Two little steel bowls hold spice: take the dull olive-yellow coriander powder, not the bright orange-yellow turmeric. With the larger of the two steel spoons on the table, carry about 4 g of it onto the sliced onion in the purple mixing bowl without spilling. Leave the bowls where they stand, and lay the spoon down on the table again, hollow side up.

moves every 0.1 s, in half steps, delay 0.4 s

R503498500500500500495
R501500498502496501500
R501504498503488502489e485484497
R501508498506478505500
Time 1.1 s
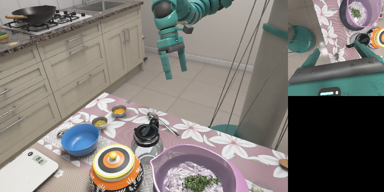C534 R527592419520591465444481420110e537550488

R503510500511468505494
R502512497511460508500
R501514496511456508494
R501516496511454508500
R500512497510454510495
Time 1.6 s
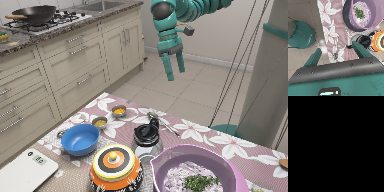C534 R527593419522593470454483413094e535548486

R500512497509452511500
R498516496508452513494
R496516495505452514500
R496514495505452514495
R496514495503452512500
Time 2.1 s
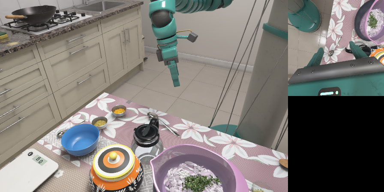C534 R526597418523597489494490401083e533537476

R496516495503452512495
R495518496503452510500
R498516496503452510494
R496516495500452510500
R497514493499452509495
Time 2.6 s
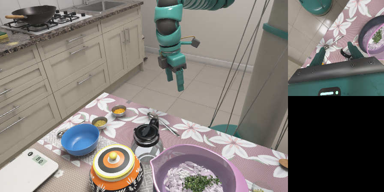C534 R525601416514599502539497408067e538533465

R496514495500452507500
R498514496501450506494
R496514495501450506500
R496514495502450504495
R496514495502450504500
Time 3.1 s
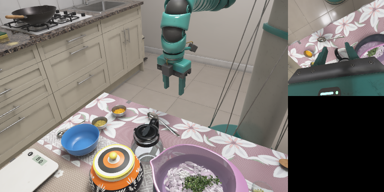C534 R523606415504600507575502434056e543535460

R499516494502452504495
R498514496505452504500
R498514499508452503496
R497514500509452504500
R499516502509452504500
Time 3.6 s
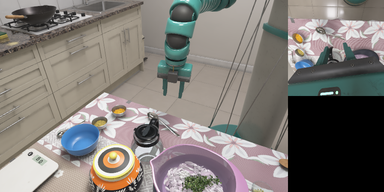C534 R522610413496600509597506475040e546537458

R497514500511452505500
R497512500514452508500
R497512500516454509500
R496512502517456510500
R495512506519458514500e529522487
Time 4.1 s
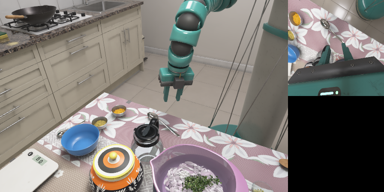C534 R521615413489598513598509520036e550539454

R495510506521458515500e531524488
R495510506523460519500e538518485
R494510508524462522500
R496510509525466523500
R493502507525468528500e544530490
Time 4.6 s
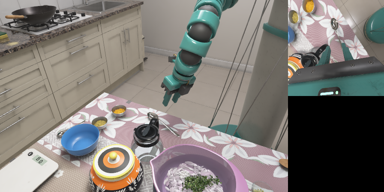C534 R519619413472594521580510559036e557542449

R494504508528470530500e547534490
R493502510527474532500
R496498509525478533500
R497498510524482532500
R496498509519488528500
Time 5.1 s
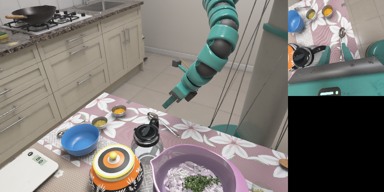C534 R517621415443577528552507585036e570548445

R498498506514492522500
R501498506508496513500
R500498503504498505500
hold
hold
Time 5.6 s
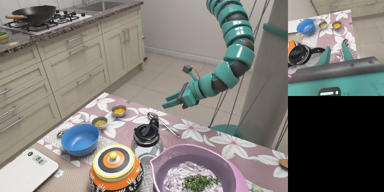C534 R515621417423555531538501593036e579555442

hold
hold
R503498502
R503496502
R503496502
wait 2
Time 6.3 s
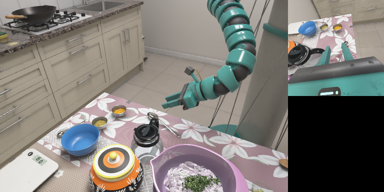C534 R515621418420551531536500593036e581558442

hold
R502504501
R502516501e500518500
R502530501e500534500
R502544501e499546502
R502552501e499554502
R502556501e500558500
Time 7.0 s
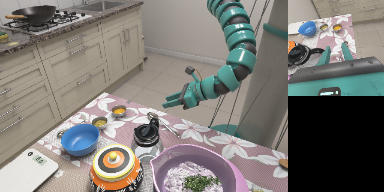C534 R516622418420551531537500593036e581559442

R502548501e500550500
R500544500e500546500
R500544500e500546500
R502540501e500542500
R502526501e500530503
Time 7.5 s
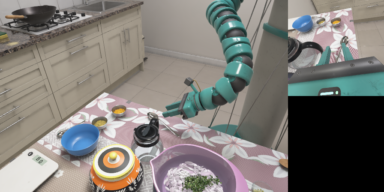C534 R516634418420551532537500593036e581570442

R502512501e499516502
R502502501
hold
hold
hold
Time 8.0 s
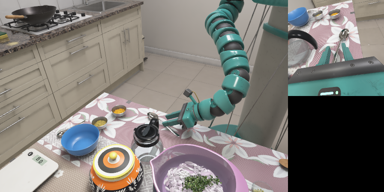C534 R516645418420551531536500593036e581581442

hold
R499502502
R497506500
R497510500
R497508500
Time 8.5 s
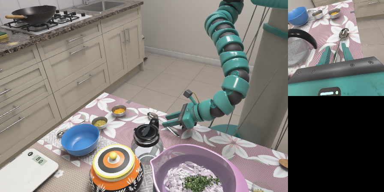C534 R516645418420551531536500593036e581582442

R498508499
R500508500
R499508502
R499508502
R500508500
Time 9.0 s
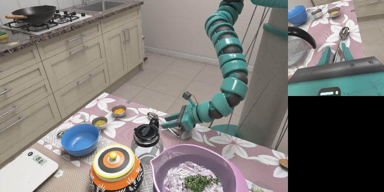C534 R515647418420551532537500593036e581584442

R502508501
R500508503
R500506503
R502506501
R502508501
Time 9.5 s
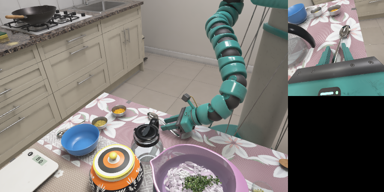C534 R514650417420551531537500593036e580587442

R502498501
hold
hold
hold
hold
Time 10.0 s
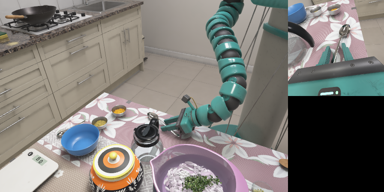C534 R514651418420551532537500593037e580588442

hold
R503498502
R504496505500500500497
R504496508
R506496512
R511498515
R516498516
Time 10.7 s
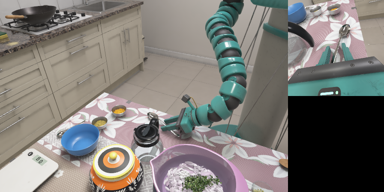C534 R514650418420551531536500593036e580588442

R516496516500500500492
R516498516500500500488
R513498517
R512500514500500500496
R509500514e502496511
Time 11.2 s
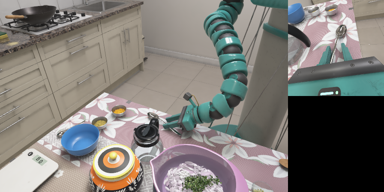C534 R517650421420551531536500593026e581584443

R509498514e499502514
R507498515e497506515
R505498514e497504515
R505498511500502500500e497500510
R504498508e499500504
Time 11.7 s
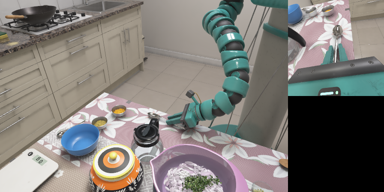C534 R520650425420551531536500593018e583581445

hold
hold
hold
hold
R502498497500508500500
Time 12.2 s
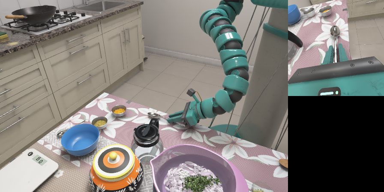C534 R521650427420551531537500593018e583581448

R502498494500514500500
R503500492500516500500
R501502498500514500500
hold
R502500501500502500500
hold
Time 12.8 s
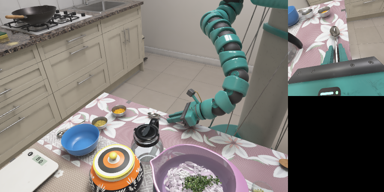C534 R521650426422552535541500591018e582584446

R502500501500500500482
R502498501
hold
hold
hold
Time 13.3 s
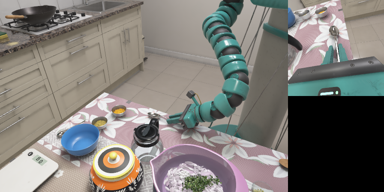C534 R521650426425552541547500588018e581587445

hold
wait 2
R500496500511498495500
R498492499520494490500
R501494498525492486500
R501496498524492488500
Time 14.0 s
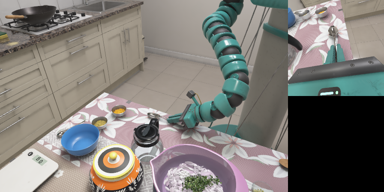C534 R521650426425552540547500588008e581587445

R500500500516496492500
R500498500505498496510e503492490
hold
R503496500498500499500
hold
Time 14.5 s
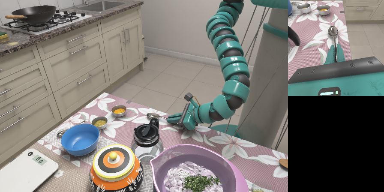C534 R520650426428551546542479588008e582588441

R502500501499500502500
R502500501490500507500
R502500501479498512500
R500500503475498514500
R500498503476498512500
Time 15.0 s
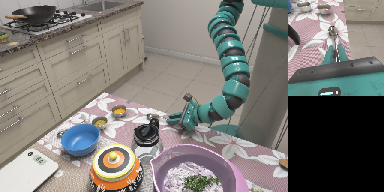C534 R520650425428552546541479589018e582586440

R502502501484498508500
R502500501493500503500
hold
hold
R502498501500500500482
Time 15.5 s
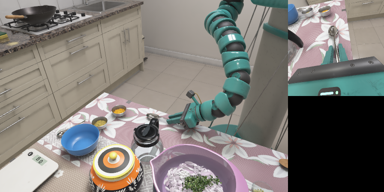C534 R520650425422552535541499591018e583581443

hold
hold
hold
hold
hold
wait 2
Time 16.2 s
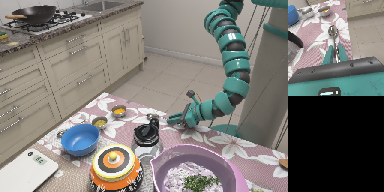C534 R520650426422552535541500591010e584581443

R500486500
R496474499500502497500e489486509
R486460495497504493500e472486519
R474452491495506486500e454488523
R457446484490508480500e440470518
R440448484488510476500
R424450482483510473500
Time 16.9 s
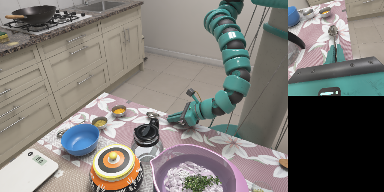C534 R520648425422553535541500591008e583579444

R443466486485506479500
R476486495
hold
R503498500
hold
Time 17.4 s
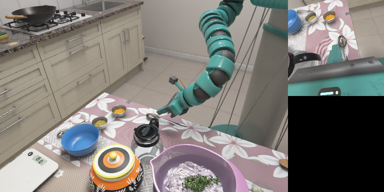C534 R505634421438571534549501587000e564569448

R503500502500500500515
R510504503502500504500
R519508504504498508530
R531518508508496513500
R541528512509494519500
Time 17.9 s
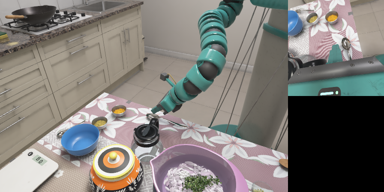C534 R504633421440573533549501587000e564569448

R551534512512492521500
R553534511512492521500
R545534510509494519500
R531532508507496515500
R519528504504498508500
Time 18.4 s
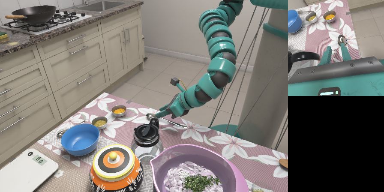C534 R511638422431563535545501589030e570573447

R510526503
R503516502
R502508501
R500502500
hold
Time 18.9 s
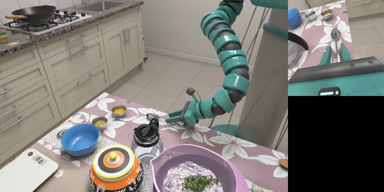C534 R520647424422551536541500591030e581583446

hold
hold
R502500501500502500500
R503502500500504500500
R503506500500504500500
R503508500
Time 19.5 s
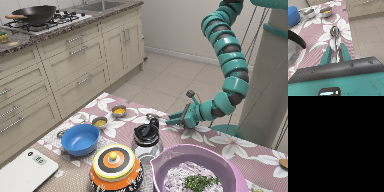C534 R520649424422552535541500591030e581585446

R502508501
R500506503
R500506503
R502498501
hold
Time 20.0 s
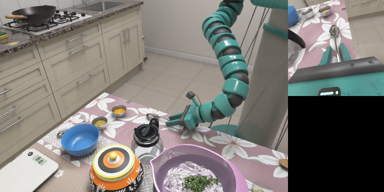C534 R520650424423552537544500590030e581587445

hold
hold
hold
hold
hold
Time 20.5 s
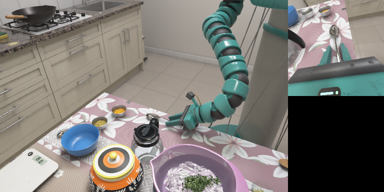C534 R520651424423552537544500590030e581587445

R502498501500500500470
hold
hold
hold
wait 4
R499490502
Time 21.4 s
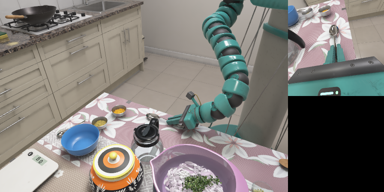C534 R520650424423552537544500590008e582587445

R497480500
R494472498498502496500
R488468496496502492500
R479462492494502491500
R473458490494504488500
R464458489490504483500
R455458487487502481500
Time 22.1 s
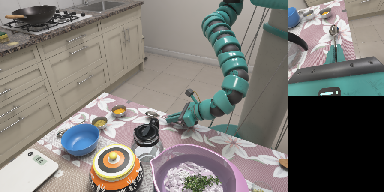C534 R519647423424554537544500590008e581584445

R437456484482502477500
R423456484476502475500
R412460486472498475500e408460535
R409466489469494478500
R407472495466492485500
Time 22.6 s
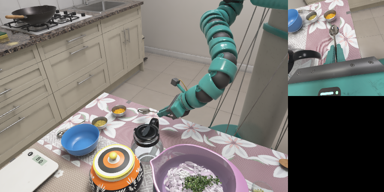C534 R507635420436570533547502588008e567570446

R408480500465492490500
R415490505466490493500e422486570
R422496505465488497500e427522581
R434500509468488499500e436558585
R444504509470488501500
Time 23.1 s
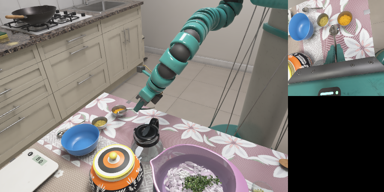C534 R485627417448585511545516588008e549562455

R460506508478490504500
R475506507486494502500
R489502505492496501500
hold
hold
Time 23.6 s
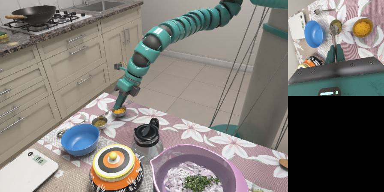C534 R466626419450585482537539584008e532568474

hold
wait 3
R502500497
hold
R504498498
hold
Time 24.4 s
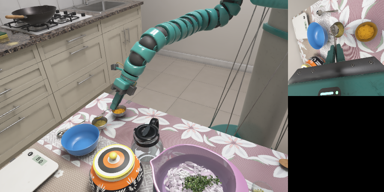C534 R464627420450584477535544583008e529571480

hold
R503496500487500491500
R503492502474500481500e478540538
R500490507468500477500e473548547
R497492508468500477500e470542545
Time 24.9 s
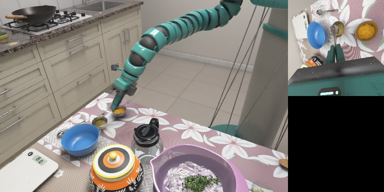C534 R464627419450584477535544583008e529571479

R494494508469500478500e469540539
R490492510468500479500e468536544
R495500511468500479500
R493504513469500478500
R493506513469500478500
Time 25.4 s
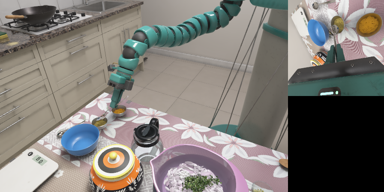C534 R463626420465583457543555571008e524580488

R492506514469500478500
R492510514468500479500
R489512515470500481500
R497512508481500486500
R500508503494500495500
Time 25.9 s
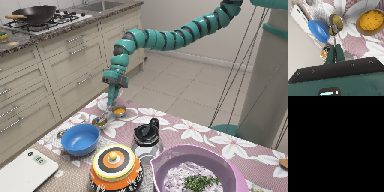C534 R461626424480573434556564554008e516588500

R504504498
hold
hold
hold
hold
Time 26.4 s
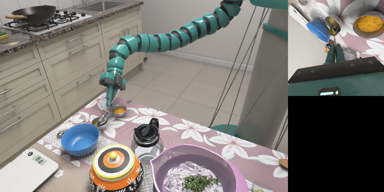C534 R459629426488562422563565542008e511595509

R504500498
R504502498
hold
R501502498
hold
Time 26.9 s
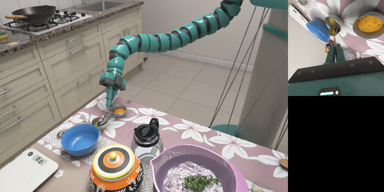C534 R459630426488562422563565542008e511595509

R503502500
R503502500
hold
R501498498
hold
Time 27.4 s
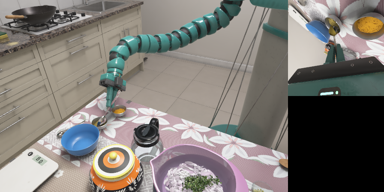C534 R459630426488562422563565542008e511595509

hold
hold
hold
hold
R503498500
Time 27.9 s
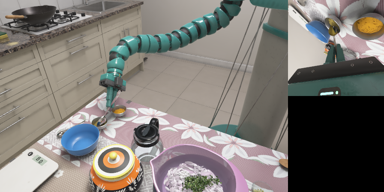C534 R459631426488562423563565542008e511595509

R502498501
R501498508
R498498516
R496498516502500501500
R493498513503500502500
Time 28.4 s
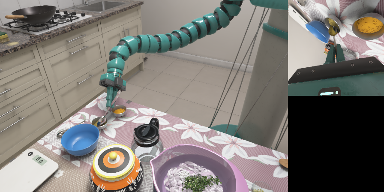C534 R459630426488562423563565542008e511595509

R495498511
R494498508
R495498506
R499496502
R503490490498500499500
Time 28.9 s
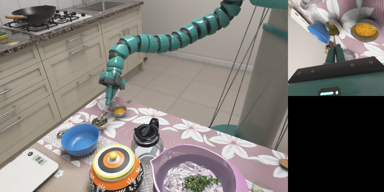C534 R458631430488563423563565543008e511596511

R505484479
R510488475498500499500
R515496476
R512498484
hold
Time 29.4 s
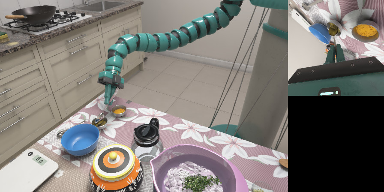C534 R457629429488562423563565543008e510593511

hold
hold
hold
hold
R504506498495504496500
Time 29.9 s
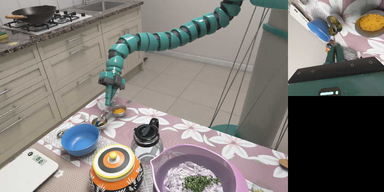C534 R458628426488562422563565542008e511593509

R504512501490508493500
R502512501
R499502502497502498500
R495496504
R489496509
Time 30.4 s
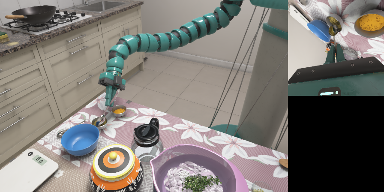C534 R459630426488560421566564538008e512596510

R489498512503500502500
R492500511505500504500
R501500506506500505500
R504500501510500507500
R507500497511500508500
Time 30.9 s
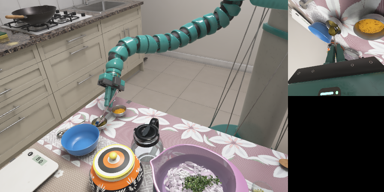C534 R457630427488559420567564537008e510596511

R505498496511500508500
R507498497511500508500
R508500496511500508500
R509500494510500507500
R508502496511500508500
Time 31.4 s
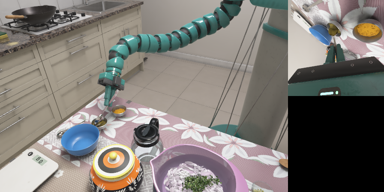C534 R457631429484564425564565542008e511595510

R507500497511500508500e506492485
R505500496511500508500
R506502495513500507500
R509502494511500508500
R508502496510500507500
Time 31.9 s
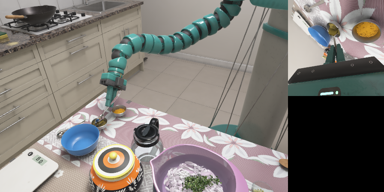C534 R458631428479570432559565549008e515595505

R506502495510500507500
R508502496513500507500
R509504494513500507500
R508504496511500508500
R506502495511500508500
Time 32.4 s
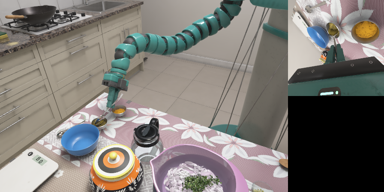C534 R459632427474575439554563555008e518594501

R507502493510500507500
R507502493510500507500
R506502495511500508500
R505500494513500507500
R505500494511500508500
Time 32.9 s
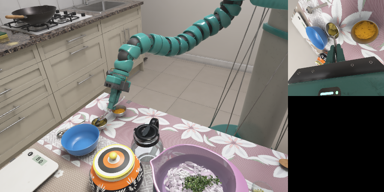C534 R460632426469579447550561562008e522594495

R505502496511502508500e512492484
R506502495513502509500
R506502495513500509500
R507500493513500509500
R505500494513500509500
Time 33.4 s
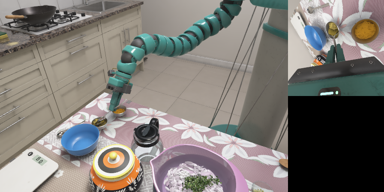C534 R461633424463582455546558568008e525592490

R506502492515500511500
R506502495515500511500
R508504496516500512500
R509506494518500513500
R510506493519500514500
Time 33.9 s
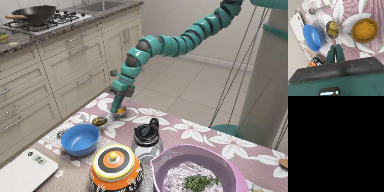C534 R462634423457583465542553574008e528591485

R507504493519500514500
R506500495521500515500
R508498496523500516500
R509492494521500515500
R510486493519500514500
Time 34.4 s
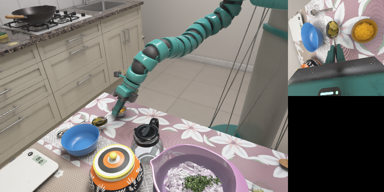C534 R464636421447582479536544582008e533589478

R511482491518500513500
R510476490515500511500
R507482493510500507500
hold
hold
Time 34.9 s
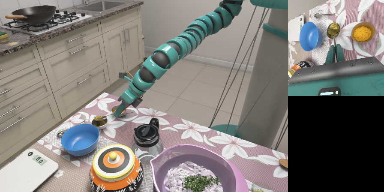C534 R466635419437577494531532590008e538584470

hold
hold
hold
R500496500486502495500
R497494498473504490500e488532531
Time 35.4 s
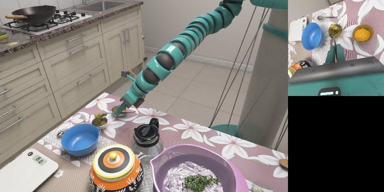C534 R467632418434575499530528591008e541580465

R496494499468506487500
R497494498467506488500
R498496499468506487500
R496496502468506487500
R494494501468506489500
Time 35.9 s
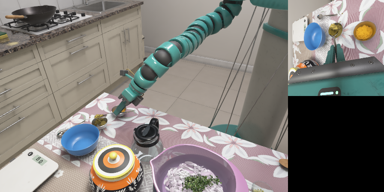C534 R466632418437577490533538586008e539583468

R496498502468506489500
R494494501467506488500
R495500504469506488500
R496502505475504490500
R498504503480502493500
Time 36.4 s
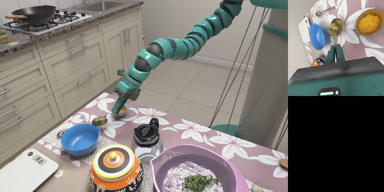C534 R465630418446578468544559568008e536593478

R500510503484500496500
R500510503486500495500
R500510503491500496500
R500512500
R503508500
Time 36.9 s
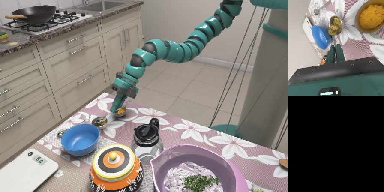C534 R463632419451574454551567553008e535599484

R500502503
R501502506
R499502509
R499502509503500500500
R497502510
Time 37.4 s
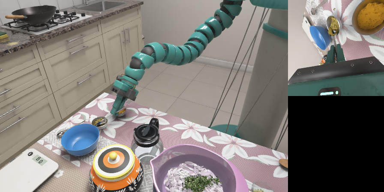C534 R463634419452572450552569549008e535603487

R500500510503500500500
R500500510
hold
R500500503
R503500502502500501500
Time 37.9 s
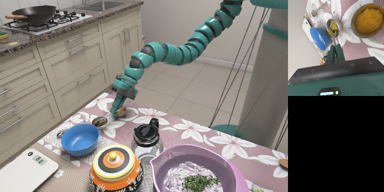C534 R462635421452572450552569550008e535603487

R502500504504500501500
R503500500509500501500
R503500500512500504500
R505500496513500507500
R504500495513502507500
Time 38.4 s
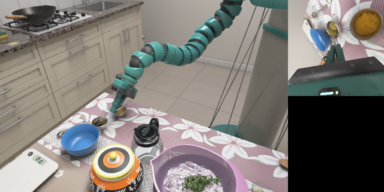C534 R462635423452572451552569551008e535604488

R503500492514502505500
R505498494515500506500
R505498494515500506500
R505502494515500506500
R506504495517500507500
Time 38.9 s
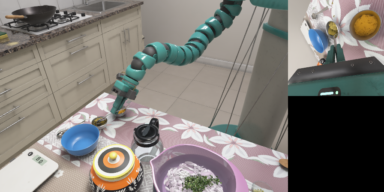C534 R463636422448576460549564559008e536601483

R506504495519500508500
R505500494519500508500
R505500494521500508500
R506504495523500509500
R509504494525500510500e511484464
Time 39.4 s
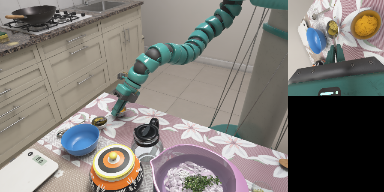C534 R464637421444578471546558567008e537598479

R508500496525500510500
R508494496525500510500
R508490496523500509500
R511488495521500508500
R509476491519500508500
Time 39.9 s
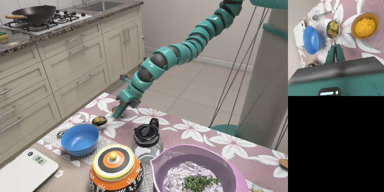C534 R465638419438577487541546578008e540594471

R507478490517500507500
R505480494
hold
R502498501500500500500
hold
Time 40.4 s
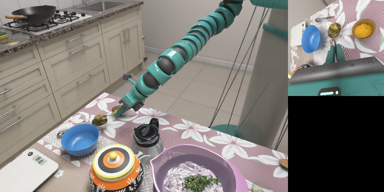C534 R466635417432573502538533586008e542585462

hold
hold
hold
R500498503
hold
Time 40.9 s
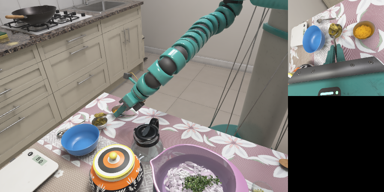C534 R466633417431573504538531587008e543580459

R500498503
hold
hold
hold
R510492497503498502500
R519486491508494503500
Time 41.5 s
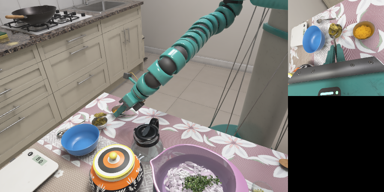C534 R466633417431573504538531587008e543581460

R532476483512490504500
R543468474518488506500
R556462467523484509500
R565460461525480510500
R569460459525480510500
R569462456522480511500
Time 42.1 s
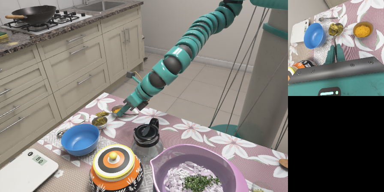C534 R471630414429571505532526591008e545578459

R570468454517480510500
R567466455514480508500
R568472453509478504500
R570474452503478502500
R568478450499478502500
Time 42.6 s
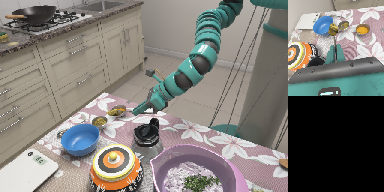C534 R488620403422563505513508599008e559568450

R567482448496476499500
R565490448496476499500
R562492448496476499500
R563498447492474497500
R561500446491474496500
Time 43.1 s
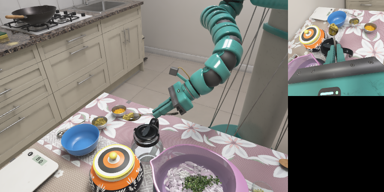C534 R506614390420560492493504600008e572561446

R559504446489476492500
R557510445485476487500
R553512444483476483500
R550512447483476483500
R546514450482478480500
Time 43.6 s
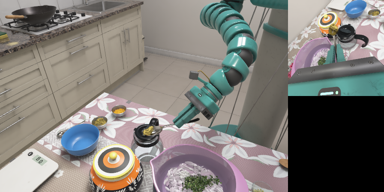C534 R524613374427561469469511594008e580559446

R540514455482482477500
R527510465479488475500
R516508477477494474500
R507504487477498471500
R502500494478502469500
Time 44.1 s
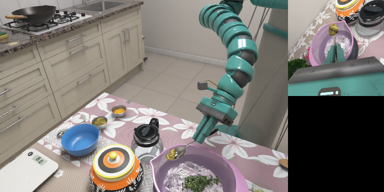C534 R535617361444565448456529585008e579561447

R498496496475504470500
R497500498475506470500
R498500496478508469500
R499498494478508469500
R500502497477508471500
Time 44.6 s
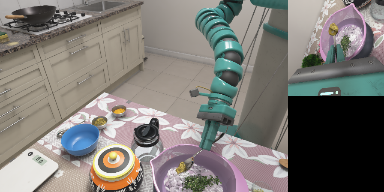C534 R539618355463565434464556575008e570567452

R498498496477510471500e538654495
R500500497478510469500
R492514504476516465500
R482528512475518462500
R488518506476518465500
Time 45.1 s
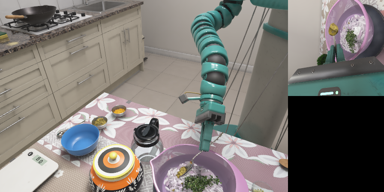C534 R538618354475558423488577562008e563578458

R497502498478516469500
R502502494479514470500
R497500493479516470500
R497496493481516472500
R499498494483514476500
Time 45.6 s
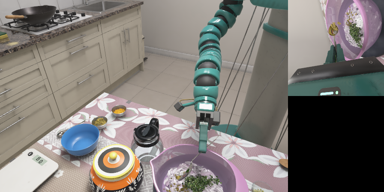C534 R537619353480548415518587545008e568600458

R500500497485512479500
R498500499489510485500
R500498500493506490500
hold
R503498500
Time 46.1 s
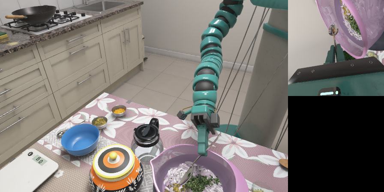C534 R536619351480538410545585526008e569607459

hold
hold
R502492501502500504500
R503486500504500508500
R504478501509498514500
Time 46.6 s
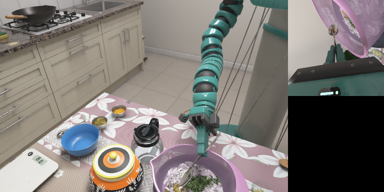C534 R536619350479536409551583521008e570609459

R508470503513498519500
R507464510518500523500
R508466520522502524500
R501466536525506523500
R497470549526512522500
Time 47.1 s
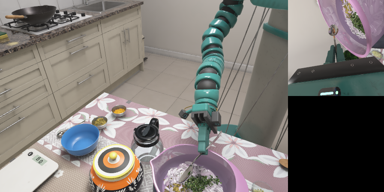C534 R536616351477538411544586525008e571607458

R492478559528514520500
R490482565530514519500
R489490566530514519500
R489496566532514518500
R488502565534514517500
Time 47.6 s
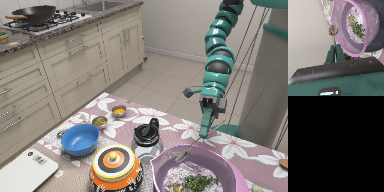C534 R537608359464551422529586542008e580600455

R486504564534512517500
R486512564534510517500
R485518565534510517500
R486522564534510517500
R485526565534510515500
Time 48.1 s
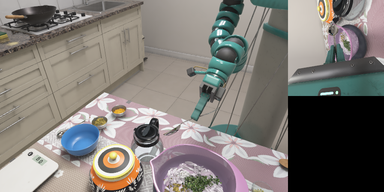C534 R533607378445564446521573565008e592597452

R483532564534508515500
R484536563535508516500
R483540564537508514500
R483546564537508514500
R482552563535506513500
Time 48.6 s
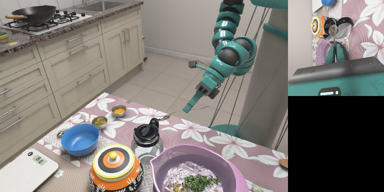C534 R529613393434568468518555581008e597600451

R482556563534506515500
R483560562531506515500
R484562560528506515500
R487562552522504514500
R488556543516504512500
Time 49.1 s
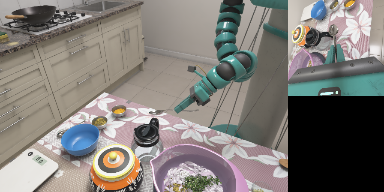C534 R524627411423564497518526595008e600612453

R493548530509502509500
R497544518504502505500
R499534509
R502524501
R503518500
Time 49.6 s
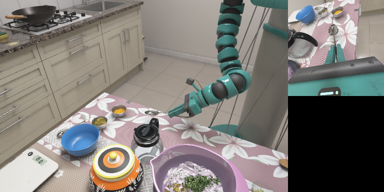C534 R520641423417555510520511597008e602625459

R501514498
R500508500
hold
R502500501
hold
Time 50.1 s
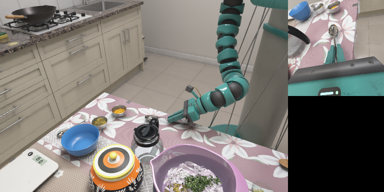C534 R520650425416554512520511597008e602632462

hold
R502500501500500500510
R502500501500500500507
hold
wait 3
R503496502501500498506
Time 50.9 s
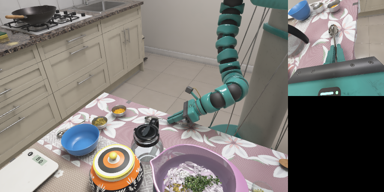C534 R520650425416554511520511597008e602632462

R504490501
R508476499500500500520
R514462498
R522450496500500500521
R529438494
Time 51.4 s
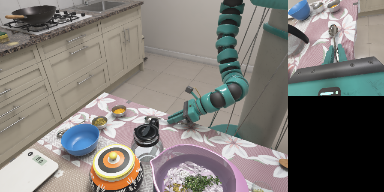C534 R520650425417554511520510597015e602632462

R534432495500500500520
R535434496
R531446495502502501508
R522462496
R513476499
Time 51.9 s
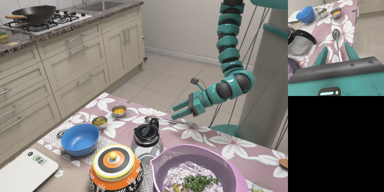C534 R526636423417554511519510598075e606625458

hold
hold
hold
hold
hold
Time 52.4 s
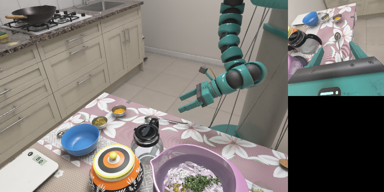C534 R531627423417554512520510597083e610620455

hold
hold
hold
hold
hold
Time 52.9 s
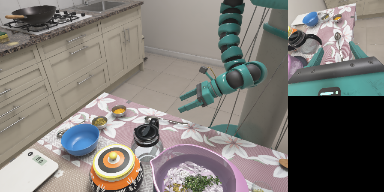C534 R531627423417554512520510597083e610620455

hold
hold
hold
hold
hold
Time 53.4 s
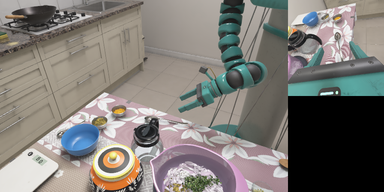C534 R531627423417554512520510597083e610620455

done
